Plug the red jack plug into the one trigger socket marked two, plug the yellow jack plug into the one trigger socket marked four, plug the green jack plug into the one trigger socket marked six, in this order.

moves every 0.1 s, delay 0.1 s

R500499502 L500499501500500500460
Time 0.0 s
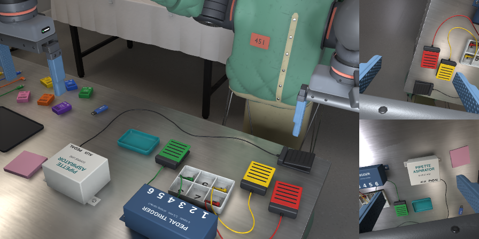C535 R429585399500600500411500545110e413547525 L562601378500600500411500545110e685565401

L499499502500497500460
L498500502499493500460
L496502502499485500460
L494505503499477501460
L491508505498469501460e489496497
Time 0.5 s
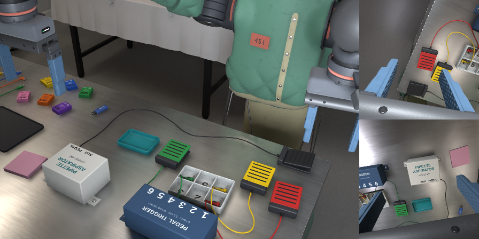C535 R429585400500600500411500545110e413547525 L561602378500600499405500531053e684565401

L489510506498462500460e487493497
L488510508498456500476e483492496
L487512509497451499500e481492495
L486513510497450499500e480491495
L485514512498449499500e476491494
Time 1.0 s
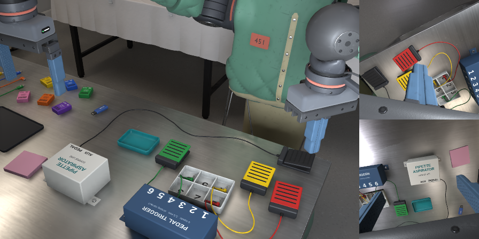C535 R429585400500600500411500545110e413547525 L555609381503600496409501458000e680561400

L485514513498447499500e474491494
L484514514498447498500e471491494
L483515515499446497500e469491494
L481515515499447497500e467491494
L480516515499447498500e467492495
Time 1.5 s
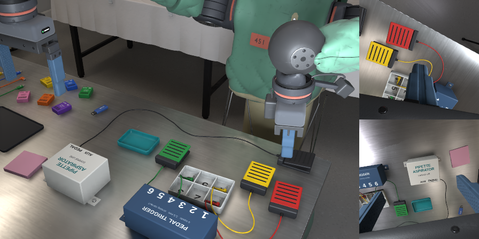C535 R429586400500600500411500545110e413547525 L546617388510600499481501402000e668554399

L480516515500448498500e469495495
L479516515501447498500e469496495
L478516514501448498500e470496496
L478517512501448498500e472498496
L477518511502447498500e474500496
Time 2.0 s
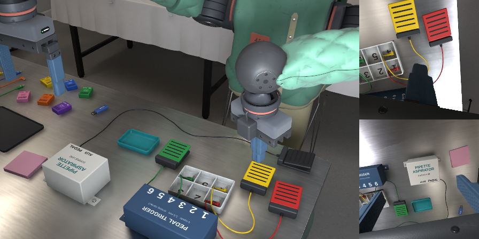C535 R429586400500600500411500545110e413547525 L535626395511599510568500426000e655549398

L476519510503447499500e477500496
L477519508502447500500e480500497
L478519507502448500500e482500498
L480520505502450501500e485500499
L481520503502451501500e486499499
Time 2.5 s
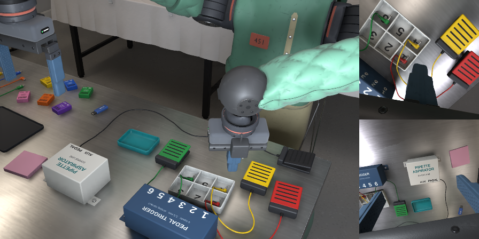C535 R429586400500600500411500545110e413547525 L523637399499598519599499511000e646546398

L484519501502454502500e487497500
L488517500502459502500
L492516499502463502500
L495514498501469501500
L497512498500474501500
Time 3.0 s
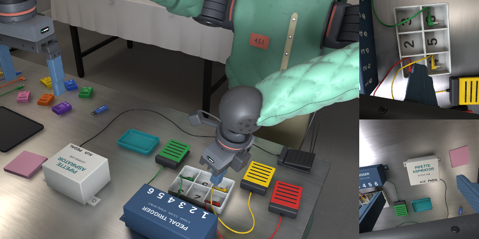C535 R429586400500600500411500545110e413547525 L515647400483597516565499576000e641542400

L498507499500481501500
L500504499500488501500
L501502499500494501500
L501500500
hold
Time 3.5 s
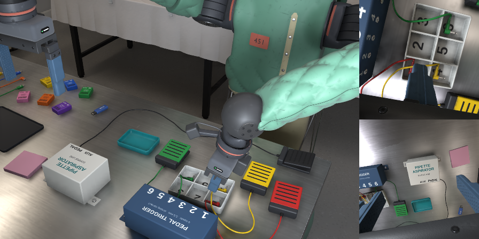C535 R429586400500600500411500545110e413547525 L514650399478597511544500590000e639538402

L501498501500500500500
hold
L497500501501500501500
L492503502501500503500
L489506503502500504500
L491506503502499505500
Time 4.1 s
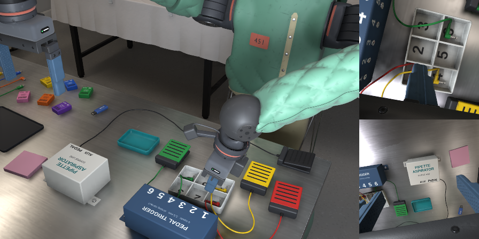C535 R429586400500600500411500545110e413547525 L512651399476596512544500590000e638540401

L495506501502499504500
L499507501501500503500
L502507500
L504504500500500501500
L506501498500500500500
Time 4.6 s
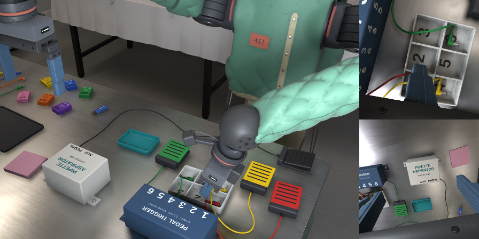C535 R429586400500600500411500545110e413547525 L510655399471595514544500590000e638544399

L509501497499500498500
L511502495498500496500
L511501495497500494500
L509500494497500494500
L504499493497500495500
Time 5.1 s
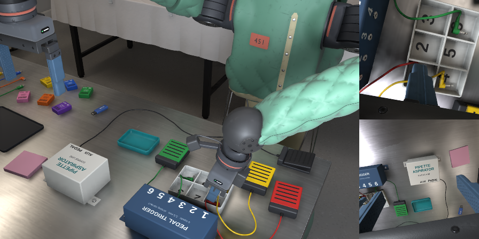C535 R429586400500600500411500545110e413547525 L514657397477597511544500590000e638543400

L502499494498500496500
hold
hold
hold
hold
L501499500
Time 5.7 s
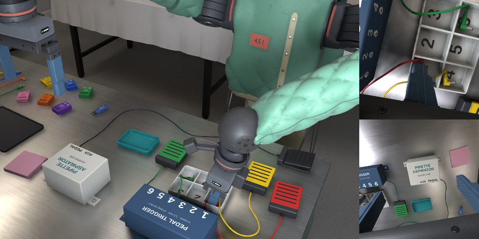C535 R429586400500600500411500545110e413547525 L514657395481598509544500590000e635541401

L501498501
L502498501
L502497501
hold
hold
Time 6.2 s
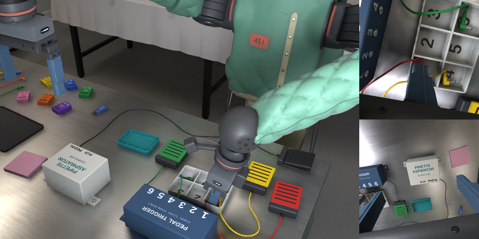C535 R429586400500600500411500545110e413547525 L515657395481598509544500590000e636540401

L501499501500500500515
hold
hold
hold
hold
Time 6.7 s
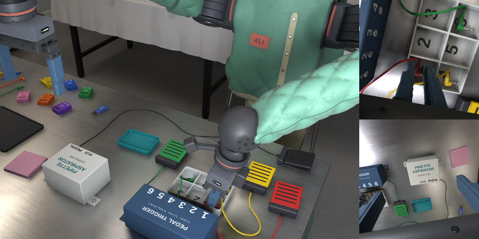C535 R429586400500600500411500545110e413547525 L515657395482598509544500590015e635540401

L500499501500500501500
L497499502501500503500
L496500503502500505500
L497501502504500510500
L499502502506500513500
L500503501506499513500
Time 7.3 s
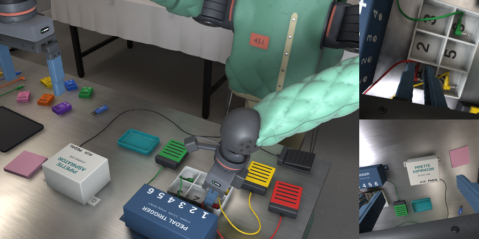C535 R429586400500600500411500545110e413547525 L513657396475596512544500590015e639544399

L499503501505500511500
hold
L500501501501500502500
hold
hold
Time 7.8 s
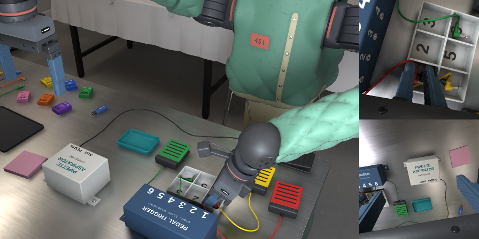C535 R429586400500600500411500545110e413547525 L512658396461590519544500590015e648553395

L501499501
hold
hold
hold
L501498501504500499485
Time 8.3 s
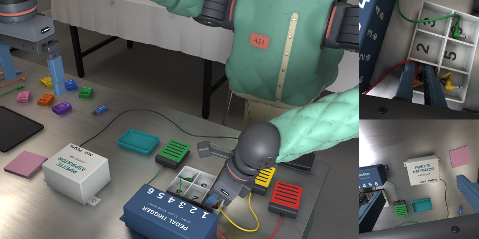C535 R429586400500600500411500545110e413547525 L512659396461590519544500590015e648553395

R501498501 L501498501508500497500
hold
hold
L501499501500500500500
hold
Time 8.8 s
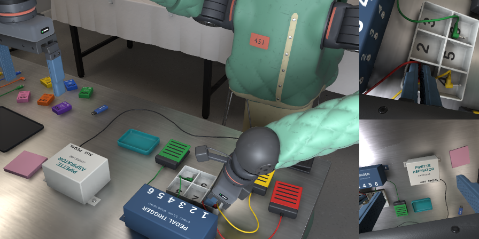C535 R429586399500600500411500545110e413547525 L512658396463589525543492590006e648557394

hold
hold
hold
hold
L501496501
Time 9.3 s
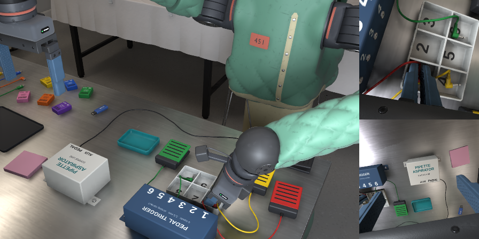C535 R429586400500600500411500545110e413547525 L512658397463589526543492590006e648557394

L501493501
L500489502
L498488504
L495489506
L492490509
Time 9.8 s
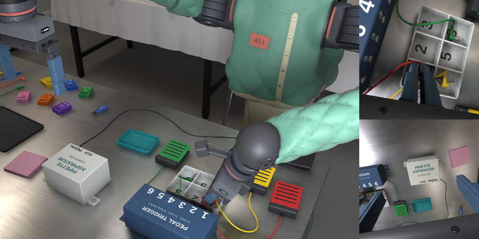C535 R429586400500600500411500545110e413547525 L512655397463590525543492590006e648555395

L489491509
L487492508500501500500
L491492506500506500500
L497492505500513500500
L502493504500524499500
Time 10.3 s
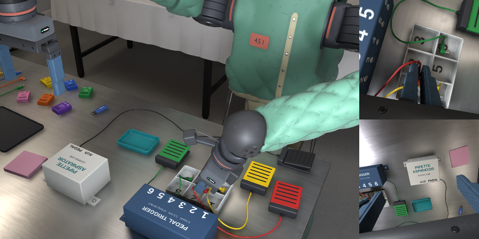C535 R429586400500600500411500545110e413547525 L506651401465590527546492588006e643553395

L504493505499535498500
L505493504498543498500e473522491
L507493504498548498500
L509494502498551498500
L511495499497552499500
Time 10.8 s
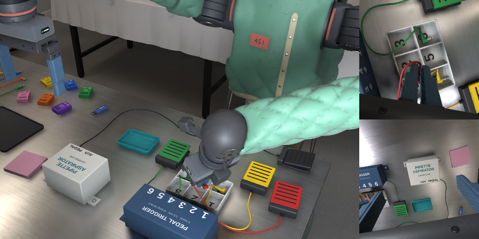C535 R429586399500600500411500545110e413547525 L508648403489591540590492544006e636562392

L512498496497552500500
L512500494497552500500e469508499
L510502493497552500500e471505500
L509502491496552501500e475505500
L507503490497553501500e481505500
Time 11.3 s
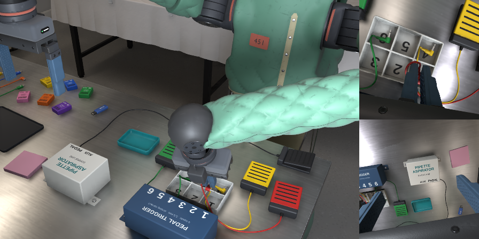C535 R429586400500600500411500545110e413547525 L513648400523593529589492455006e623565391

L506503489497551502500e486505500
L504502489498551502500e491504500
L503502488498551503500e497504499
L501501489499548503500e501505498
L500501490500545503500e504505498
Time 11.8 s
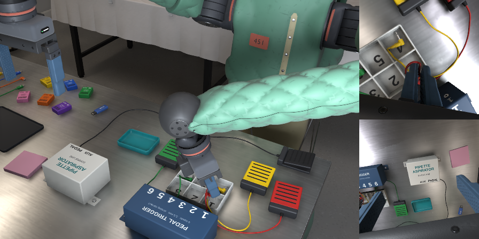C535 R429586400500600500411500545110e413547525 L515650394532595497518491402006e620565391

L499501492500538502500e505506498
L499500494500532502500
L499500496500522501500
L500500498500513501500
L500499499500506501500
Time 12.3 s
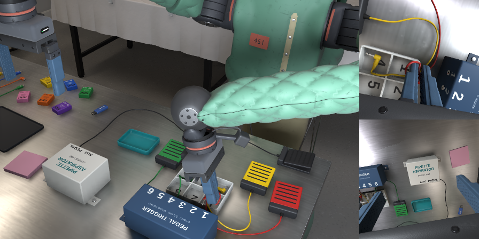C535 R429586400500600500411500545110e413547525 L514651390521596479456490411006e625565391

hold
hold
hold
L501498500499500500500
L499498498498500501500
L497498497497499502500
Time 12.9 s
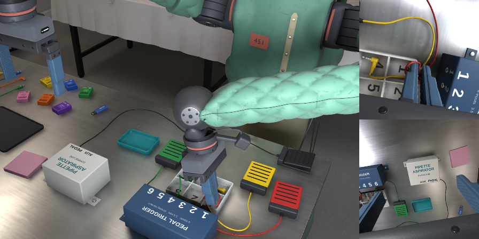C535 R429586400500600500411500545110e413547525 L514651389519596478452489413006e625566391

L497499495496499502500
L498499495497499502500
L498499495498500502500
L498499495
L499498496
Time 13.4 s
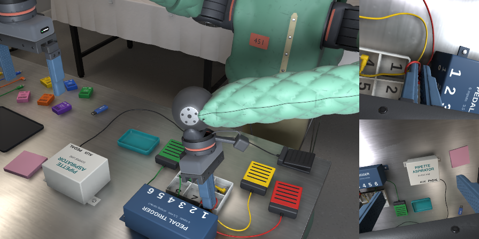C535 R429586400500600500411500545110e413547525 L512651387516595473453484413006e625565391

L499498497
L499498497
L499499497
L499499498
L499499498
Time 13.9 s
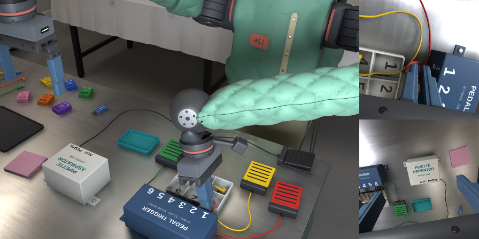C535 R429586400500600500411500545110e413547525 L511651385517595473453484413006e624566391

L499498497499499500500
hold
L498498497499498501500
L498498498
L498498498
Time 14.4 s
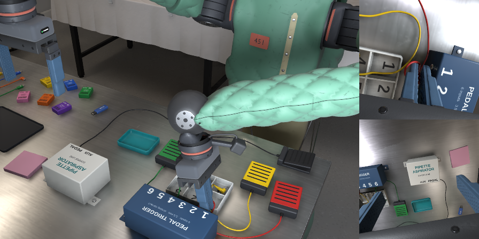C535 R429586400500600500411500545110e413547525 L510651384518595474455484412006e623566391

L498498498
L498498497
hold
hold
L501499500500500500500
hold
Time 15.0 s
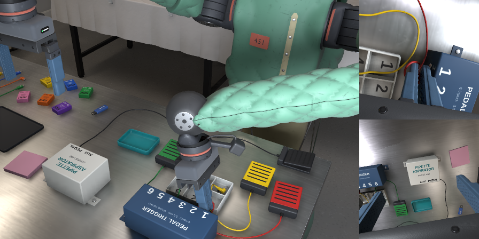C535 R429585400500600500411500545110e413547525 L510651383518595474455484412006e622566391

hold
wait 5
L502498501500500500510
L502498501500500500506
hold
hold
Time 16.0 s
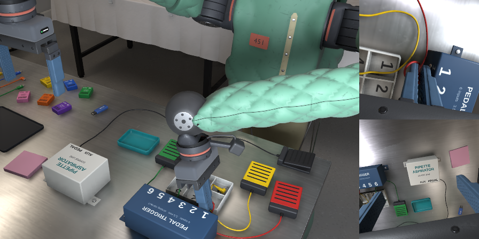C535 R429586400500600500411500545110e413547525 L510651383519595474455485412006e622566391

hold
hold
L501499500
L500498500500500501500
L499496501
L499493501499500502500
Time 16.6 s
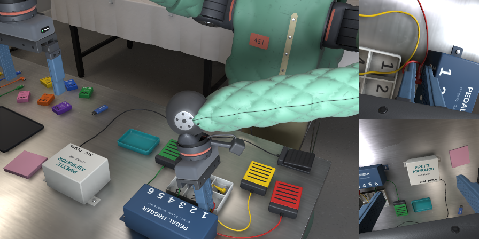C535 R429585400500600500411500545110e413547525 L510651384518595474455485412012e622566391

L500490501
L502489503500500500500
L503490506502500499500
L504494510503500498500
L505497514505500497500
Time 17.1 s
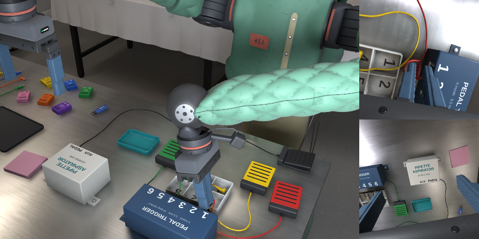C535 R429585400500600500411500545110e413547525 L510648385518595474455485412012e623565391

L504500515506500497500
L503503513506500497500
L502506509505500497500
L500508505504500498500
L500508502
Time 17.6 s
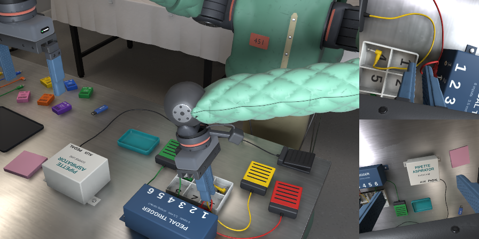C535 R429586400500600500411500545110e413547525 L511649391523596483454495411012e622566391

L500507500
L499503498501500500500
L498500495
L497499494500500500500
L497499493
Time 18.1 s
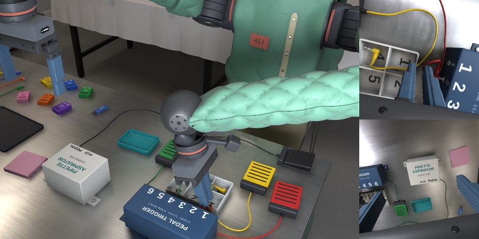C535 R429586400500600500411500545110e413547525 L510652390524596486454498411012e620569390

L497498493
L496499492
L497499493
hold
hold
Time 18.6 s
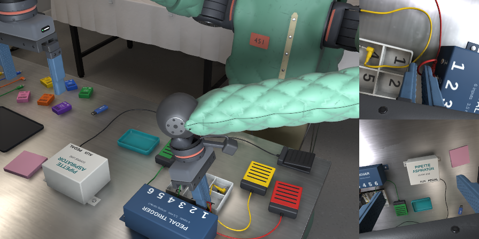C535 R429585400500600500411500545110e413547525 L509652388525596486454499411011e619569390

hold
L499499498499500501505
L500499499
L501498500
L502497502498496501500e497501500
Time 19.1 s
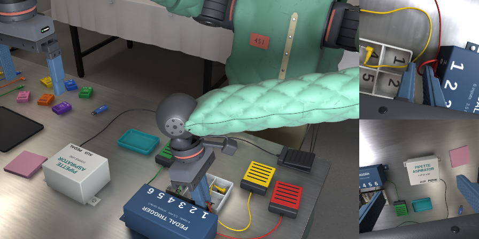C535 R429585400500600500411500545110e413547525 L509652388525596486454499411013e618569390

L504495506499490501500
L507493511499480501500
L510491515500470501500e500500500
L510490517500461501500e501499500
L509490518500453501500e503500500
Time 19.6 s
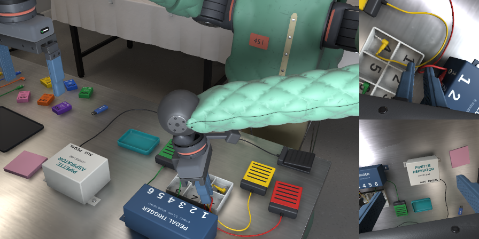C535 R429586400500600500411500545110e413547525 L512650392527596495487498401015e620568390

L508492517500451501500e506502499
L508493517500448501500e511501499
L508494516500449501500e514500499
L507495515501448501500e517501499
L506497513500449501500e519499500
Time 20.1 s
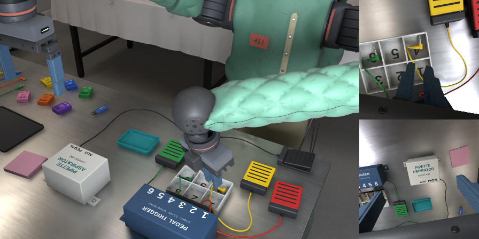C535 R429586400500600500411500545110e413547525 L515646401520596517569498428015e627565391

L506499513500449501500e519497501
L505500512500449501500e520495502
L505501510500448501500
L504503508500450500500
L504504505499450500500
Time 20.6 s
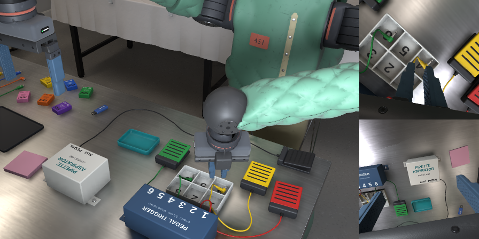C535 R429586400500600500411500545110e413547525 L517647407498597525599499512015e640560392

L503505503499452500500e509485507
L502505502499456500500e505483507
L501506501500461500500e500485506
L501505500500469500500e496489504
L501504499500478500500e494492503
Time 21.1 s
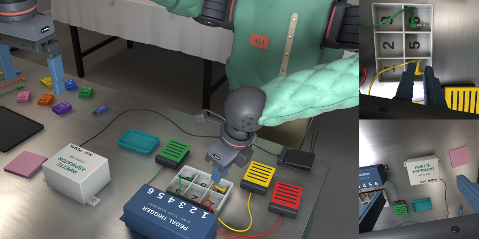C535 R429585400500600500411500545110e413547525 L518651408481597516562499578015e646550396

L500502499499487500500e493496501
L501501499499493500500
L501499500
hold
hold
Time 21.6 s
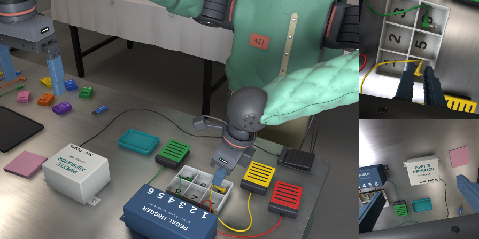C535 R429586400500600500411500545110e413547525 L518652407479597511547500588015e645546398

L501499501500503500500
L502502501499507499500
L503504501499510498500
L503505501499509498500
L503505501
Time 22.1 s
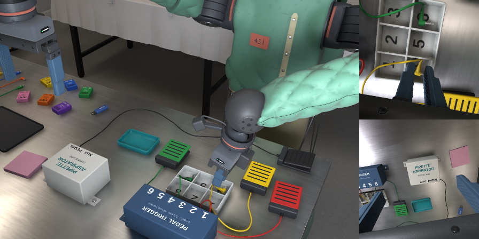C535 R429586400500600500411500545110e413547525 L518653407482598512556500583015e645547398

L503505501
L503504500
L502504500
L502503500500501500500
L500502501
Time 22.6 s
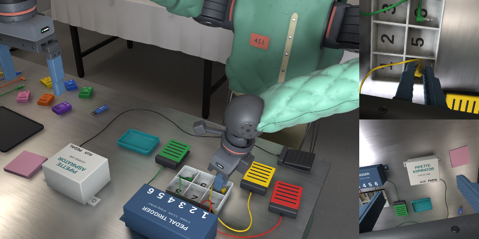C535 R429585400500600500411500545110e413547525 L519656407483598512558500581015e644549397

L498500503501500502500
L497500504503500505500
L498501503506500510500
L500503502508500512500
L500503501508500512500
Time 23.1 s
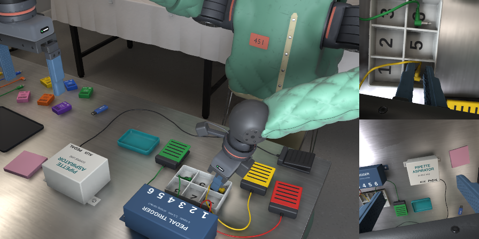C535 R429586400500600500411500545110e413547525 L518658408474595518559500581015e647554395

L499503502507500509500
L499501502504500505500
L500499501
hold
hold
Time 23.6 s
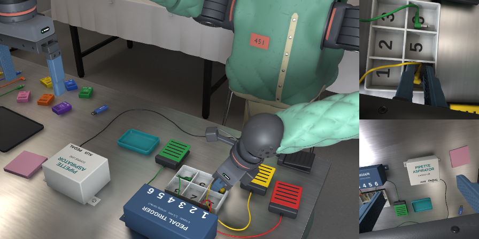C535 R429586400500600500411500545110e413547525 L517659408465590526559500581015e655564393

L501499501
hold
L501499501500500500485
L501499501503500498500
L501498501506500496500
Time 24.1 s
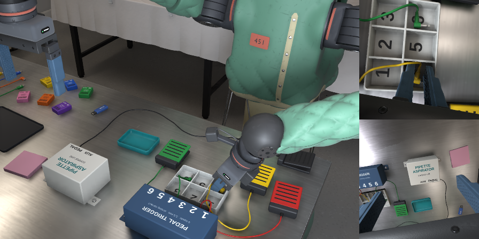C535 R429586400500600500411500545110e413547525 L518659409465590526559499581009e655564393

L500498501506500497500
hold
hold
hold
hold
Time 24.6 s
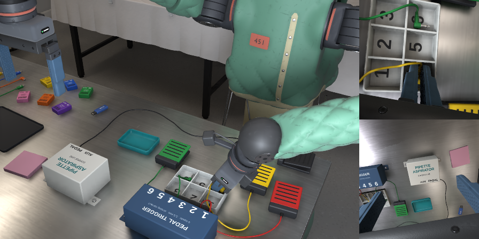C535 R429586400500600500411500545110e413547525 L517659409468589532558492581006e654566392

hold
hold
L501496500
L501492500
L501487501
L501485501499501499500
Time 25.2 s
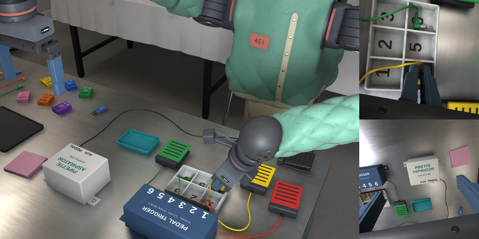C535 R429586400500600500411500545110e413547525 L517657408468589532558492581006e655566392

L499485501499505499500
L498485501500512499500
L496487502500523499500
L494489502499533499500e470513492
L493492502498541499500e460512492
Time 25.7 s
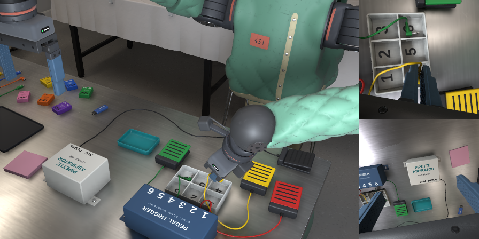C535 R429585400500600500411500545110e413548525 L516650409478590537576492565006e652565392

L493494502497546499500
L494495501497548499500
L494496499497549500500
L494497497497549500500
L494499495497549500500e455506500
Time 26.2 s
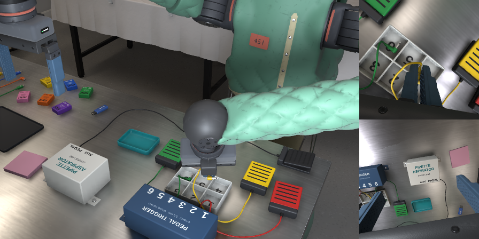C535 R429586400500600500411500545110e413547525 L512648408511592538599493488006e632569389

L493499493497550501500e457503502
L493500492497550502500
L493502491497551502500
L493502489498550503500
L492502488499549503500e480504502
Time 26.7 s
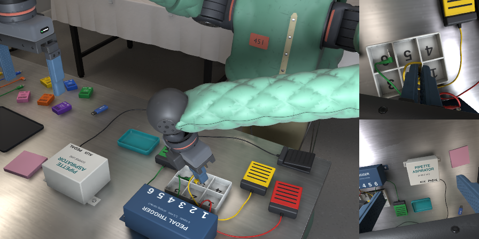C535 R429586400500600500411500545110e413547525 L508649404533594512553492415006e615570390

L493502488499548503500
L493502489499545503500
L493502490500543503500
L495502491500536502500
L496502493500529502500
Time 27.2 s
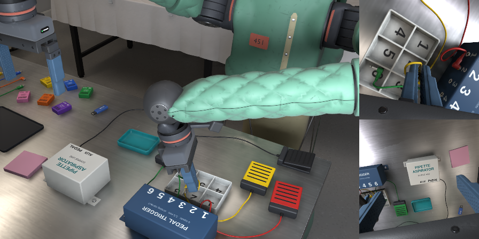C535 R429585400500600500411500545110e413547525 L503651398527595486475493404006e612571391

L498501495501520501500
L499500497501513501500
L500499499500506501500
hold
hold
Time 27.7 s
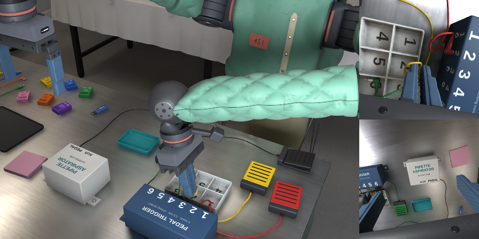C535 R429586400500600500411500545110e413547525 L502652396520596480450492414006e614572390

L501499499
L499499498501500499500e492504500
L498500497e491505500
L498499496e491505500
L499499495501500500500e493505500
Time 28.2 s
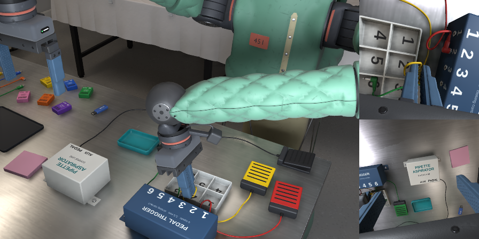C535 R429586400500600500411500545110e413547525 L501652395521596481450494414006e613572390

L498498495e493505500
L498498496501500500500
L498498496
L499498496
L499499497
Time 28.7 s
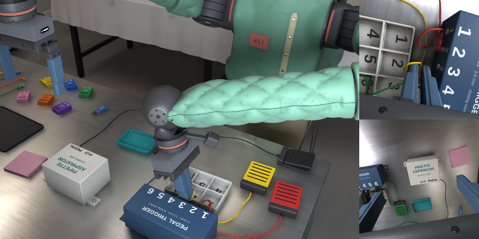C535 R429586400500600500411500545110e413547525 L500652393522596482450495414006e611572391

L499499497
L499499498
L499498497
L499498496498500501500
L498497496497500502500
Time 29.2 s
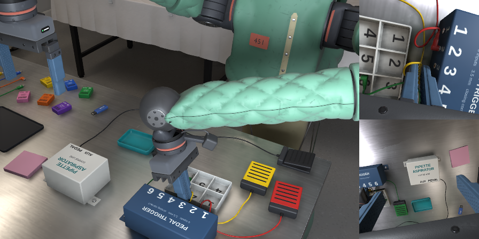C535 R429585400500600500411500545110e413547525 L499652392522596483449496414006e611572391

L498497495495499503500
L501499500500500500500
hold
hold
hold
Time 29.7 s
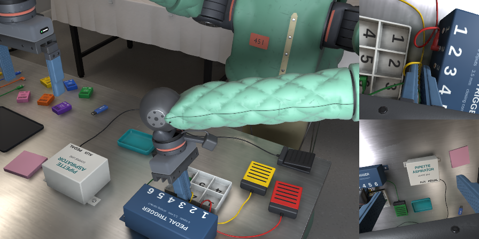C535 R429586399500600500411500545110e413548525 L499652392522596482449495414006e611572391

hold
hold
L503498503
L505497507
L506497509
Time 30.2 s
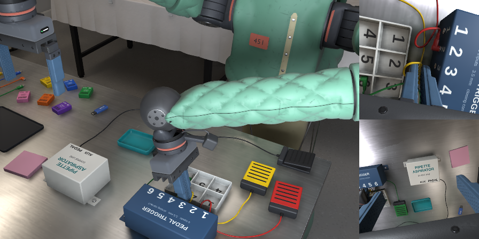C535 R429586400500600500411500545110e413547525 L500652392522596481449495414006e611572391

L506497509500500501500
hold
hold
hold
hold
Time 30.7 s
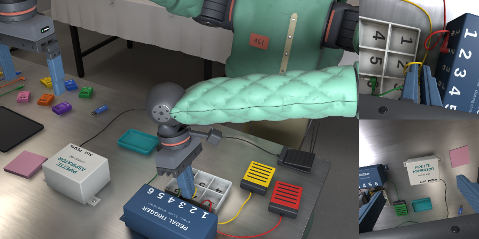C535 R429585400500600500411500545110e413547525 L501652395521596481449494414006e613572390

hold
L502499500
L502501498
L502501497501499500500
L501500497
L500499497501500499500
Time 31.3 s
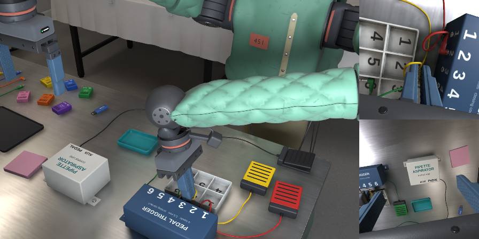C535 R429586400500600500411500545110e413547525 L501652394521596482450495414006e613572390

L499499498
L499498498
L499498497
L499498496
L499499497
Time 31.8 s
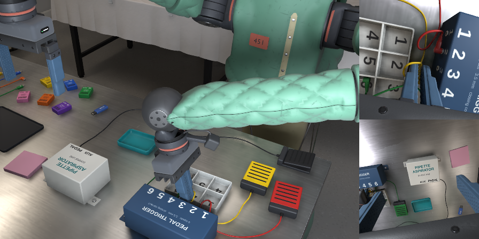C535 R429586400500600500411500545110e413547525 L500652392522596483450496414006e612573390

L500499498
L500499498
L499498497499500501500
L499497496498499502500
L498497496496499503500
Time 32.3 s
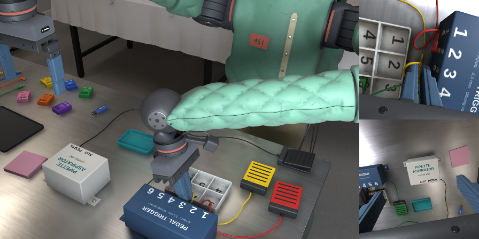C535 R429585400500600500411500545110e413547525 L500652391522596483450496414006e611573390

L500498498495499503500
L500498499494498503500
L500498498
L499498497498499502500
L499498496
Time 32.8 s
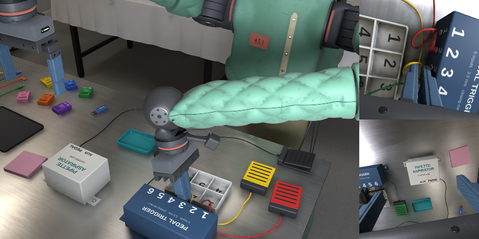C535 R429585400500600500411500545110e413547525 L499652390519595477451489413006e612572390

hold
L501499500500500500500
L501498500499500501500
hold
hold
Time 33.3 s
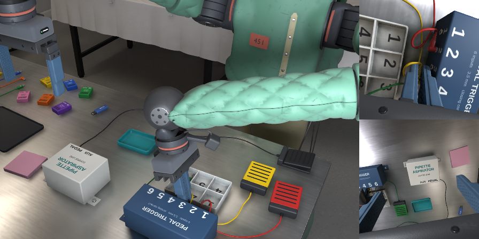C535 R429586399500600500411500545110e413548525 L499652390518596477451488413006e612572390

hold
hold
L501497499499499500500
L501497499498497500500
L500496499498495500500
L500496498501496500500
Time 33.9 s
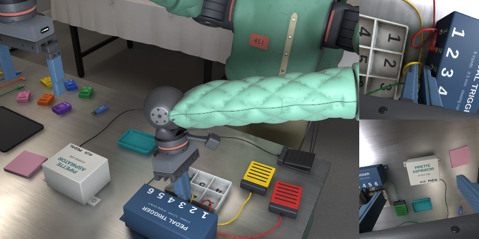C535 R429586400500600500411500545110e413547525 L499652390519595476452488413006e612572390

L500496498503498499500
L500497498503501499500
L501498498501503499500
L501498497498504501500
L501498497495504503500
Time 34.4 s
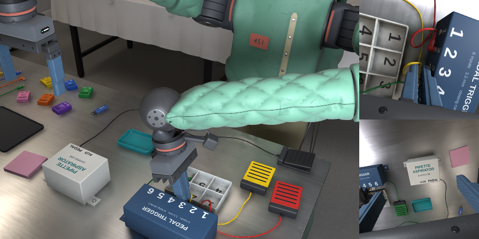C535 R429586400500600500411500545110e413547525 L499652390521596480453492412006e611572390

L501499498493501504500
L500499499494497504500
L500498499498496501500
L500498499500496499500
L500498498501498499500
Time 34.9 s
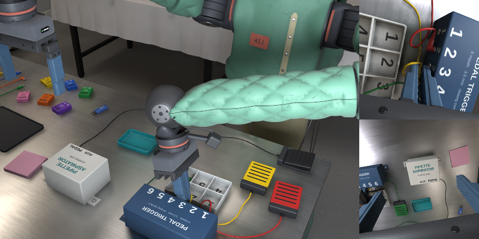C535 R429585400500600500411500545110e413547525 L499652390517595473453484413006e612572390

L500498498501500500500
L501498497501501500500
hold
hold
hold
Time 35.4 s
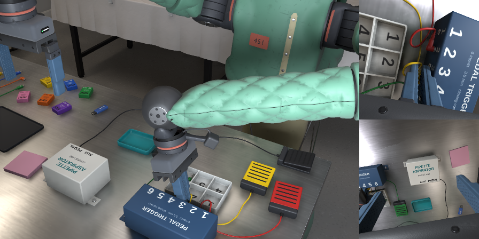C535 R429586400500600500411500545110e413547525 L499652390519595476454487412006e611572390

L501499500500500500500
hold
hold
hold
L501498501
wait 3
L501498501500500500510
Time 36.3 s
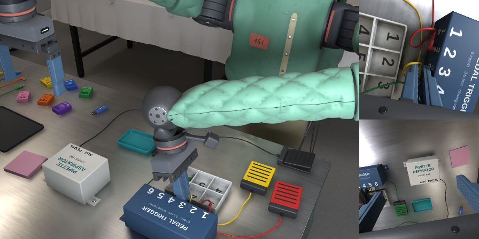C535 R429586400500600500411500545110e413547525 L499652390519595476454488412006e611572390

L501498501500500500506
hold
L500498497
hold
L500497499
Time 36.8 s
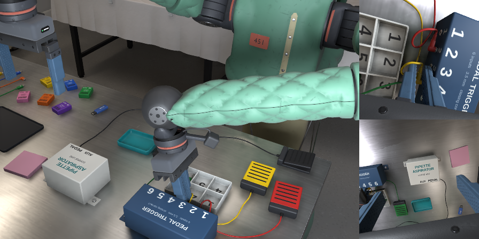C535 R429585400500600500411500545110e413547525 L499652390520595477454488412011e611572391

L501496498499500501500
L501493498
L501489499498500501500
L502487501
L503486505500501500500
L504491510502501499500
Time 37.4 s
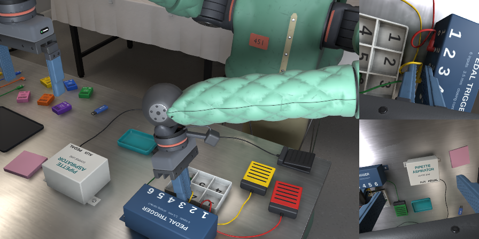C535 R429586400500600500411500545110e413547525 L499650390519595476454487412011e612571391

L505497514503500498500
L504501514504500498500
L503503513505500498500
L502506509504500498500
L501508505503500498500
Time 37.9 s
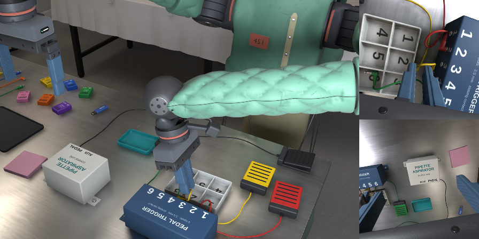C535 R429586400500600500411500545110e413547525 L500648396522596482453494412012e612571391

L500508502
L500506500
L499503498
L498500495
L497499493
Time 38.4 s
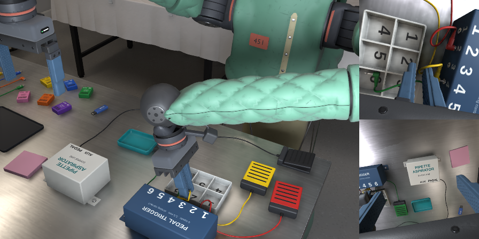C535 R429586400500600500411500545110e413547525 L500652397524596484453497412012e610574390

L497499493
L497499493
L496499492
L496499492
hold
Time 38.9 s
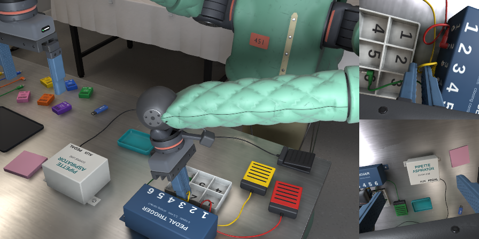C535 R429585400500600500411500545110e413548525 L499652394525596485453498412009e609575390

hold
hold
R502498501 L499499498499500501506
L500498499499499501500
L502497502499496502500
L504496505499491502500
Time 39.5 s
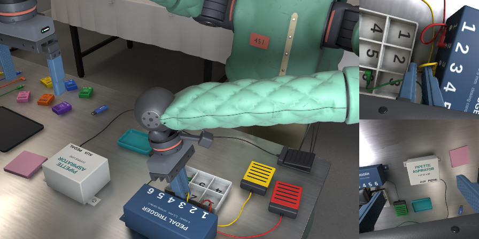C535 R429586400500600500411500545110e413548524 L498652394525596485454499411013e608575390

L506493510499480501500e497498501
L507490515499469501500
R502497502 L507489518499460501500
L507491519500454501500
L505492518501450501500
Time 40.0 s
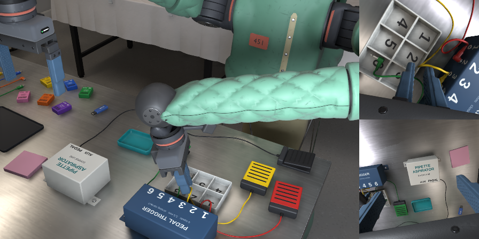C535 R429586400500600500411500545110e413547525 L501650399528596495494497400015e610573391

L503493518500449501500e506501499
L502494519500448501500e508499499
R502498501 L501494520500447501500e511498499
L499495519500447501500e512498499
L498497517500449501500
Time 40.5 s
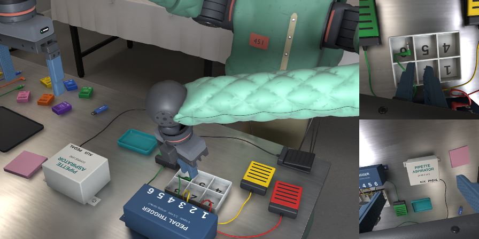C535 R429586400500600500411500545110e413548525 L502647409519596519576498435015e616571390

L498499515500449501500
L498501514500449500500
L497502512500449500500e510487503
L497504510499449500500e509484504
L497504508499451501500e506484505
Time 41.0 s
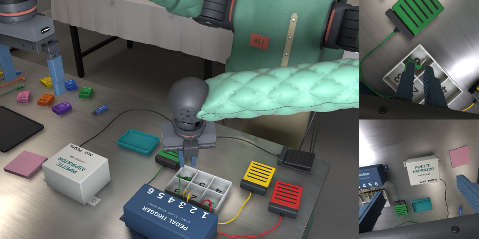C535 R429586400500600500411500545110e413548525 L500647417497597526598498520015e625565391

L498506505499456501500e502485505
L499506501500461500500e498484506
L499505500500468500500e494487505
L499503499500477500500
L500502500500486500500
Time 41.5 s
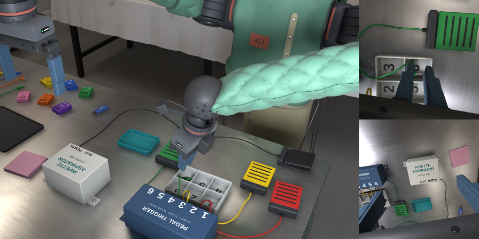C535 R429586400500600500411500545110e413548525 L498651418480597515558499582015e627553395

L501500500500494500500
hold
hold
hold
L502500500
L503502499499500499500
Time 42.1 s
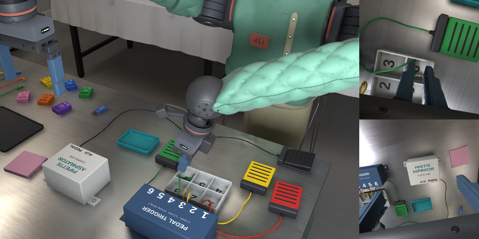C535 R429586400500600500411500545110e413547525 L498652418479597513547499588015e627551396

L504504499498500498500
L504504499498500498500
L504504499499500498500
L503504499
L503504500
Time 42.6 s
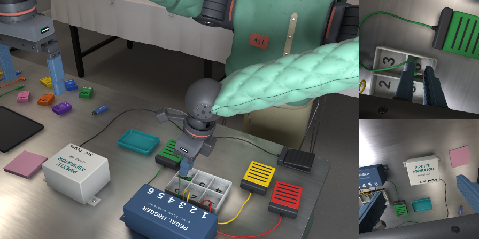C535 R429586400500600500411500545110e413548525 L499654417482598511547499588015e625550396

L503505500
L501503499
L499502497
L499500496
L499501496
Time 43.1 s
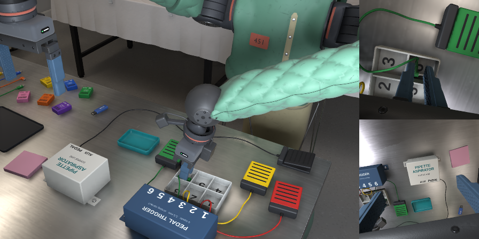C535 R429586400500600500411500545110e413547525 L499657416482598511547499588015e625552395

L497500498501500502500
L496499501502500504500
L497500502504500509500
L499502502506500513500
L500503502506500513500
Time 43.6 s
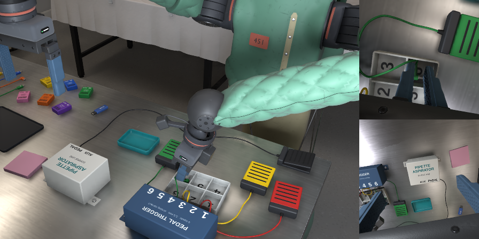C535 R429586400500600500411500545110e413547525 L497657416474595515547499588015e627555394

L499503502506500511500
R501498501 L499502502504500507500
hold
L501498501500500501500
L501498501
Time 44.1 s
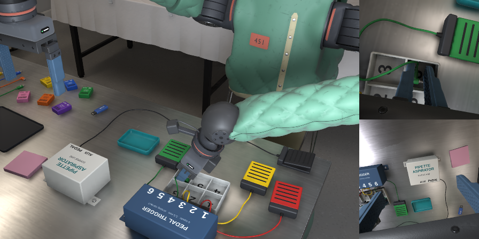C535 R429586400500600500411500545110e413548525 L497659416462590521547499588015e635565391

hold
hold
hold
hold
L501498501504500499485
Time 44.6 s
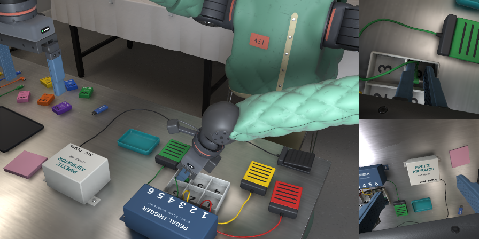C535 R429586400500600500411500545110e413548525 L497659416462590521547499588015e636565391

L501498501507500497500
L501499500506500497500
hold
hold
L501498501
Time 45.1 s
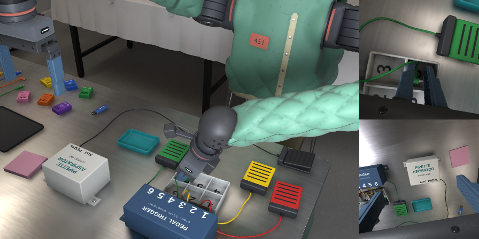C535 R429586400500600500411500545110e413548525 L497659416465589528547491588015e635568390

hold
hold
hold
hold
L501495501
L501491501
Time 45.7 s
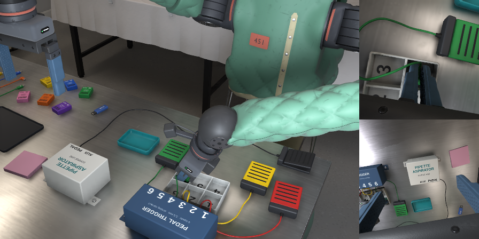C535 R429586400500600500411500545110e413548525 L497659416465589528547491588006e635568390

L501487500
L501486500500501500500
L501486501500506500500
L501487502500513499500
L501489502499524499500
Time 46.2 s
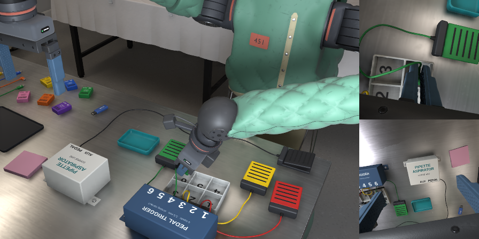C535 R429585400500600500411500545110e413548525 L497653417467590529552491585006e636567390

L500489503499534499500
L500491502498542498500
L500492501498547498500
L499494499497551499500
L499496497497551499500e455510502
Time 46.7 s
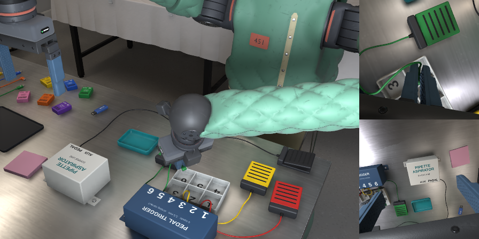C535 R429586400500600500411500545110e413548525 L496649417494591541594491533006e626574388

L500497496497552500500e455507504
L500498494497551500500e459506505
L500500492497552501500e462507505
R502498500 L499501490497552501500e467506505
L498502489497552502500e472504505
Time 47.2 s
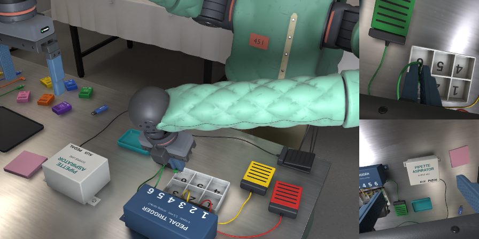C535 R429585400500600500411500545110e413548525 L495648414526593526583492445006e607577390

L498502488497552502500
L498502487498551503500
L497502487499551503500
L497503487499548503500
L497502489499544503500e499502500
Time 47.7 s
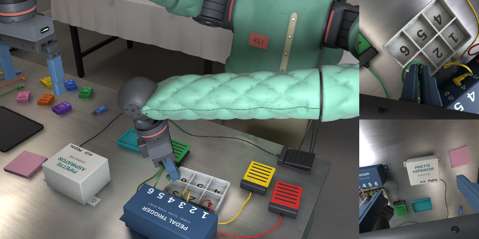C535 R429586400500600500411500545110e413547525 L493650407532595494507492401006e600576392

L497501491500537502500e502503499
L498501493500530502500e501504499
L498501495501522501500
L499500497500514501500
L500499499500507501500
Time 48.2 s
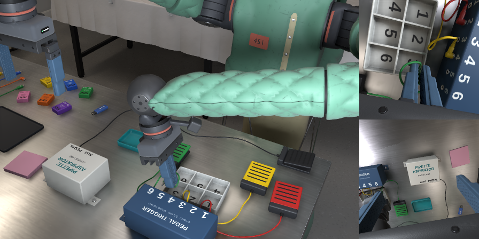C535 R429586400500600500411500545110e413548525 L491652403521596480454491412006e602576391

hold
hold
hold
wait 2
L500500500502500499500
L499501499503501499500
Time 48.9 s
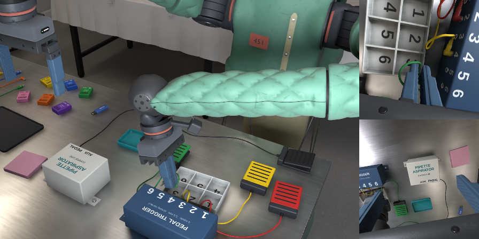C535 R429586400500600500411500545110e413548525 L491652402520596479451491413006e603576391

L498502497503502498500
L498500497503502498500
L499499497504502498500
L499498496504502498500
L499498496
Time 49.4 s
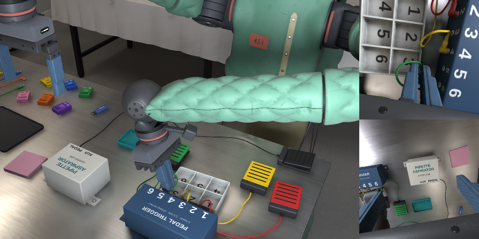C535 R429586400500600500411500545110e413548525 L490653401523596485448499415006e601578391

L498497496
L499498496501500500500
L499498496
L500499497500500500500
L499498498
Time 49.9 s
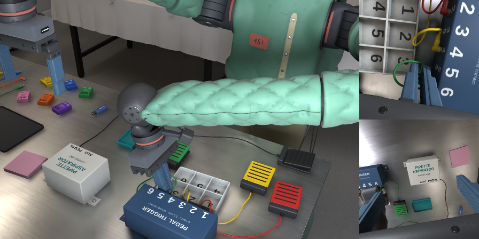C535 R429586400500600500411500545110e413548525 L489652398524596487447501415006e600579391

L499498498
L500497498
L500496497
L499495498498500502500
L499495499496499503500
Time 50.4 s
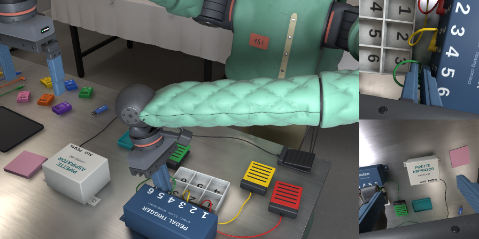C535 R429586400500600500411500545110e413548525 L488652397525596486447502415006e599579392

L499494499494499504500
L499494499493499505500
L499495499493499505500
L498496499
L498497498498500502500
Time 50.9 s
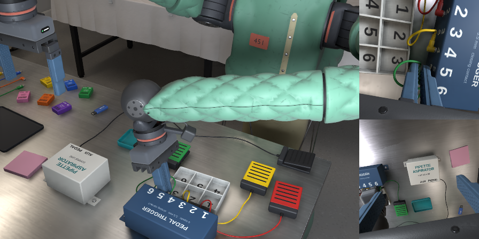C535 R429585400500600500411500545110e413548525 L488652397519596478449490415006e601577392

L497497497
hold
L501499500500500500500
hold
hold
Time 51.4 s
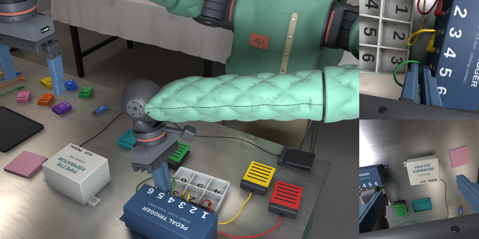C535 R429586400500600500411500545110e413548525 L488652397520595478449491414006e601577392

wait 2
R502498501
L500499501
L500498502499498502500
L499498502499497502500
L499497501501498501500
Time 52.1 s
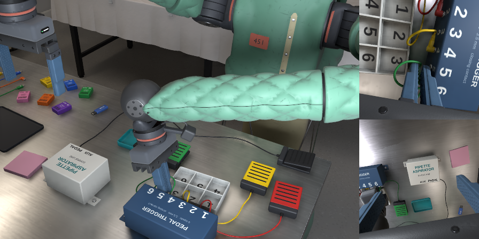C535 R429586400500600500411500545110e413548525 L488652397520595477450490414006e601577392

L498497500503499499500
L498497500503501499500
L498497499501504500500
L498498498498505503500
L499498498495504504500
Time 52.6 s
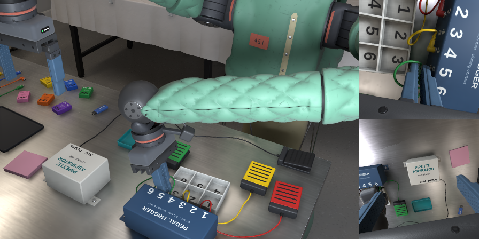C535 R429585400500600500411500545110e413548525 L488652397522596480450494414006e600577392

L499498500494501505500
L499498501495498504500
L499497501498497502500
L499497501501497500500
L498497500502499500500
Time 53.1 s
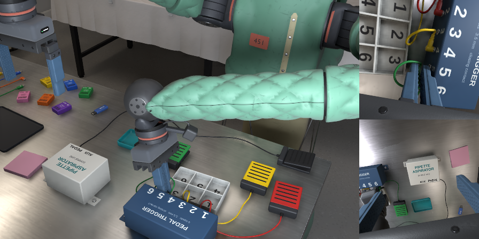C535 R429586400500600500411500545110e413548525 L488652396517595474450486414006e601576392

L498497499502501500500
hold
hold
L501499500500500500500
hold
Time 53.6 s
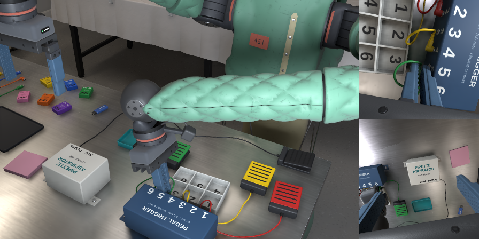C535 R429586400500600500411500545110e413548525 L488652396519595477451489414006e601577392

hold
hold
hold
L502498500
hold
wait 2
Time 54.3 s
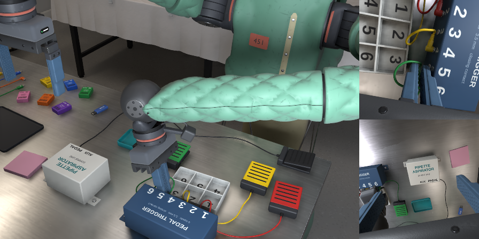C535 R429586400500600500411500545110e413548525 L488652396519595477451490414006e601577392

L502498501
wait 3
L502498501500500500510
L502498501500500500506
hold
hold
L500498498
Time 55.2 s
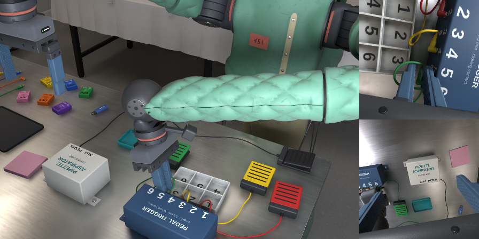C535 R429585400500600500411500545110e413548525 L488652397519596478451490414012e601577392

L499497500
L499495501499501501500
L499491501
L499488502
L501489505
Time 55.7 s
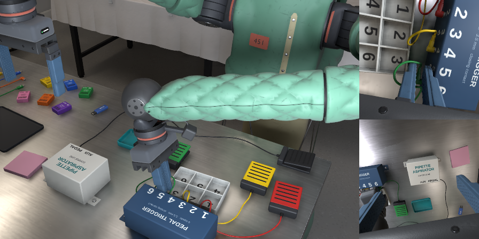C535 R429586400500600500411500545110e413548525 L488651397519596477450490414011e601576392

L503492509501500500500
L505495512503500499500
L505497514504500498500
L504501513504500498500
L503504511504500498500
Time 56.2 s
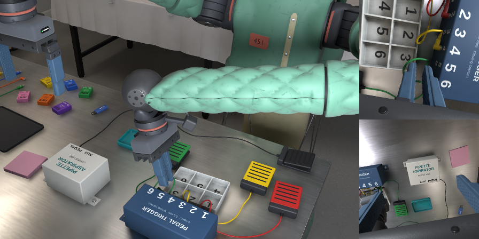C535 R429586400500600500411500545110e413548525 L489647401520596480450493414012e601575392

L502507508503500498500
L500508505502500498500
L500507501
L500505499501500500500
L499502496
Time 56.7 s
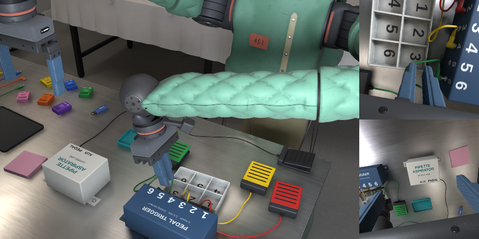C535 R429586400500600500411500545110e413548525 L489651404524596485450498414012e599578392

L498500494
L497498493
L497498493
L497498493
L496498493
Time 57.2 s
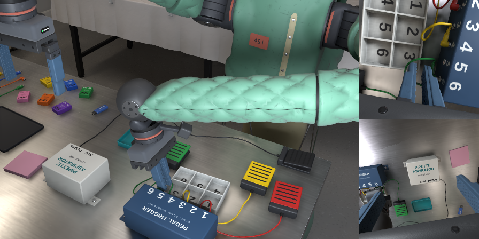C535 R429585400500600500411500545110e413548525 L488652402524596486450499413010e598579392

L497498494
hold
hold
hold
L503496505
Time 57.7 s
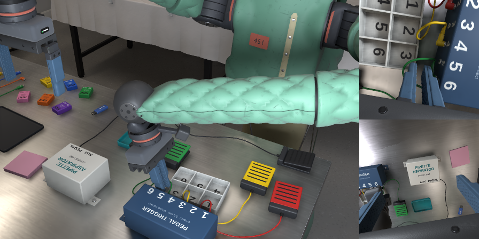C535 R429586400500600500411500545110e413548524 L487652400524596486450500413010e598580392

L507492513
L507482520
L506471524
L501463524
L497463523e489484507
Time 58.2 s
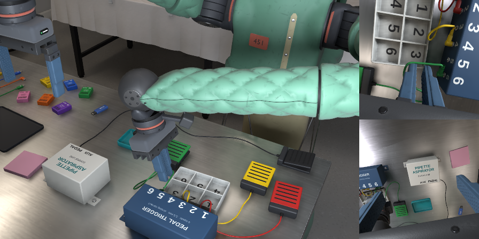C535 R429586399500600501411500545110e413548525 L488646406523596485450498414009e600576392

R502497502 L495462523
L495460524
L496460523
L497471516
L498492504
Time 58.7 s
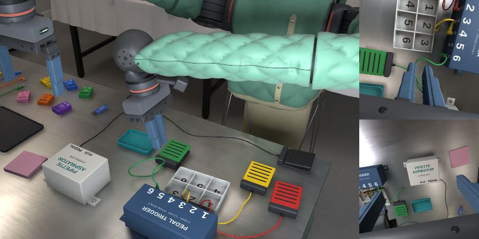C535 R429585400500600500411500545110e413547526 L485629415522596484449497414012e596565396

L498501497
hold
hold
R503495503
R503495504
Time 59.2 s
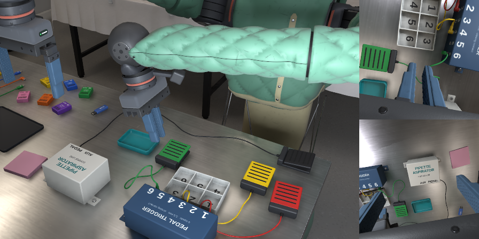C535 R429586399500600501411500545110e413548524 L484628415523596485450499413012e595565396

L502497502
L502497501
L502497501
hold
hold
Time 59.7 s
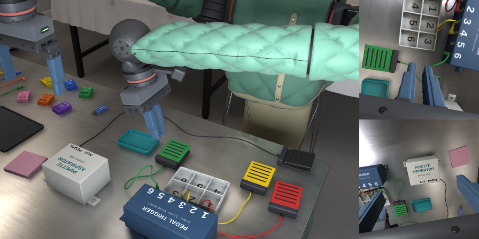C535 R429586400500600500411500545110e413548525 L484627416523596485450499413012e595565397

hold
L505504496499500502500
L508511490498500504500
L510520484498500506500
L510526482497500507500
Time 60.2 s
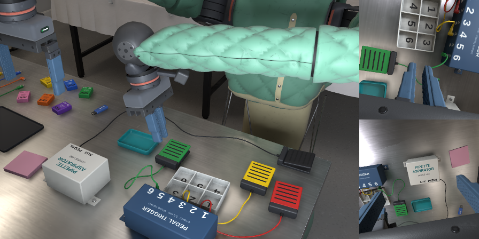C535 R429585400500600500411500545110e413548525 L486629414521596484450496414012e598566395

L509531484497501508500
L507531487496501508500
L504532489496501508500
L501532491497500507500
L499524494498500506500e502517496
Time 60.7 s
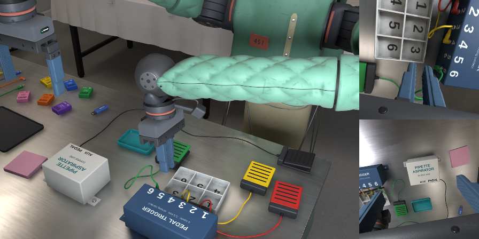C535 R429586400500600500411500545110e413548525 L489645406508597478450485415012e607575391

L498517495498500504500
L497506495
L498502495500500501500
L498499494
L498498494
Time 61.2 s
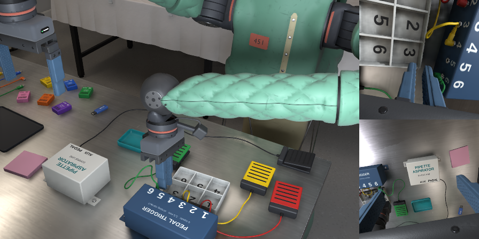C535 R429586400500600500411500545110e413548525 L487653403502597476451480415012e608579389

L497498495
L498498495
hold
hold
hold
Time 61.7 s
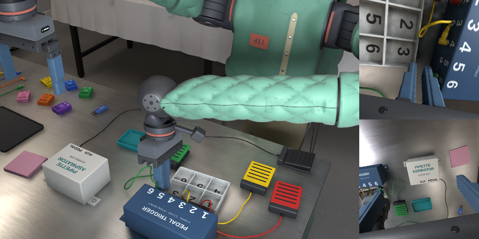C535 R429585400500600500411500545110e413548525 L486653401502597477451481415010e608580390

hold
L499498496
L498498495
hold
hold
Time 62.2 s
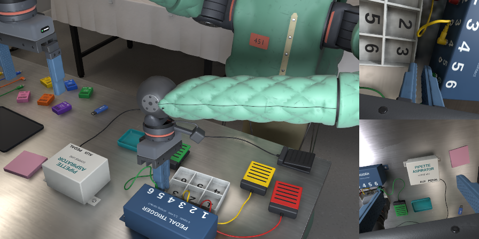C535 R429585400500600500411500545110e413548525 L486653401503597477451481415009e607580389

L503498503
L507496510
L511482516500500499500
L514467519501500496500
L514456520503500493500
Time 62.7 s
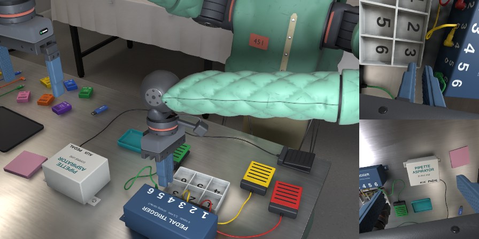C535 R429586399500600501411500545110e413548525 L489649404504597477451482415012e609579389

L513456520504500491500
L511460519504499490500
L510463519504499490500e486481508
L508471516504499492500
L506480512503500494500
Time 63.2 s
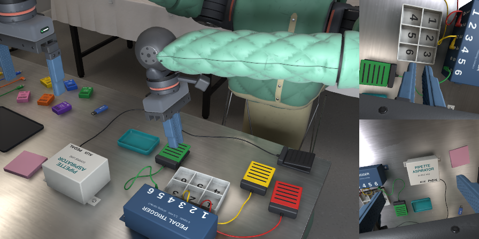C535 R429586400500600500411500545110e413548525 L494629414519597483450495414012e607567393

L504490506
hold
hold
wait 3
L501500499
L500501499
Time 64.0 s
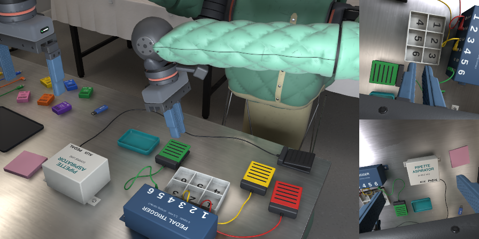C535 R429586400500600500411500545110e413548525 L495626416523596485450498414012e605564394

hold
L501499500
hold
hold
hold
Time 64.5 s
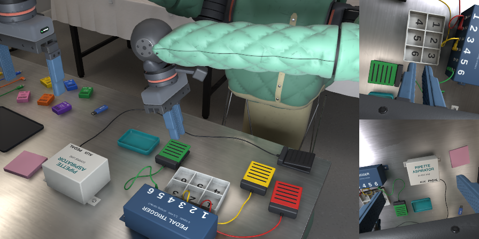C535 R429586400500600500411500545110e413548525 L495626416523596485450498414012e605564394

hold
hold
hold
hold
hold
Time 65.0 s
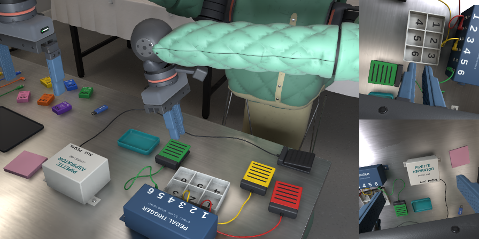C535 R429586400500600500411500545110e413548525 L495626416523596485450498414012e605564394

done
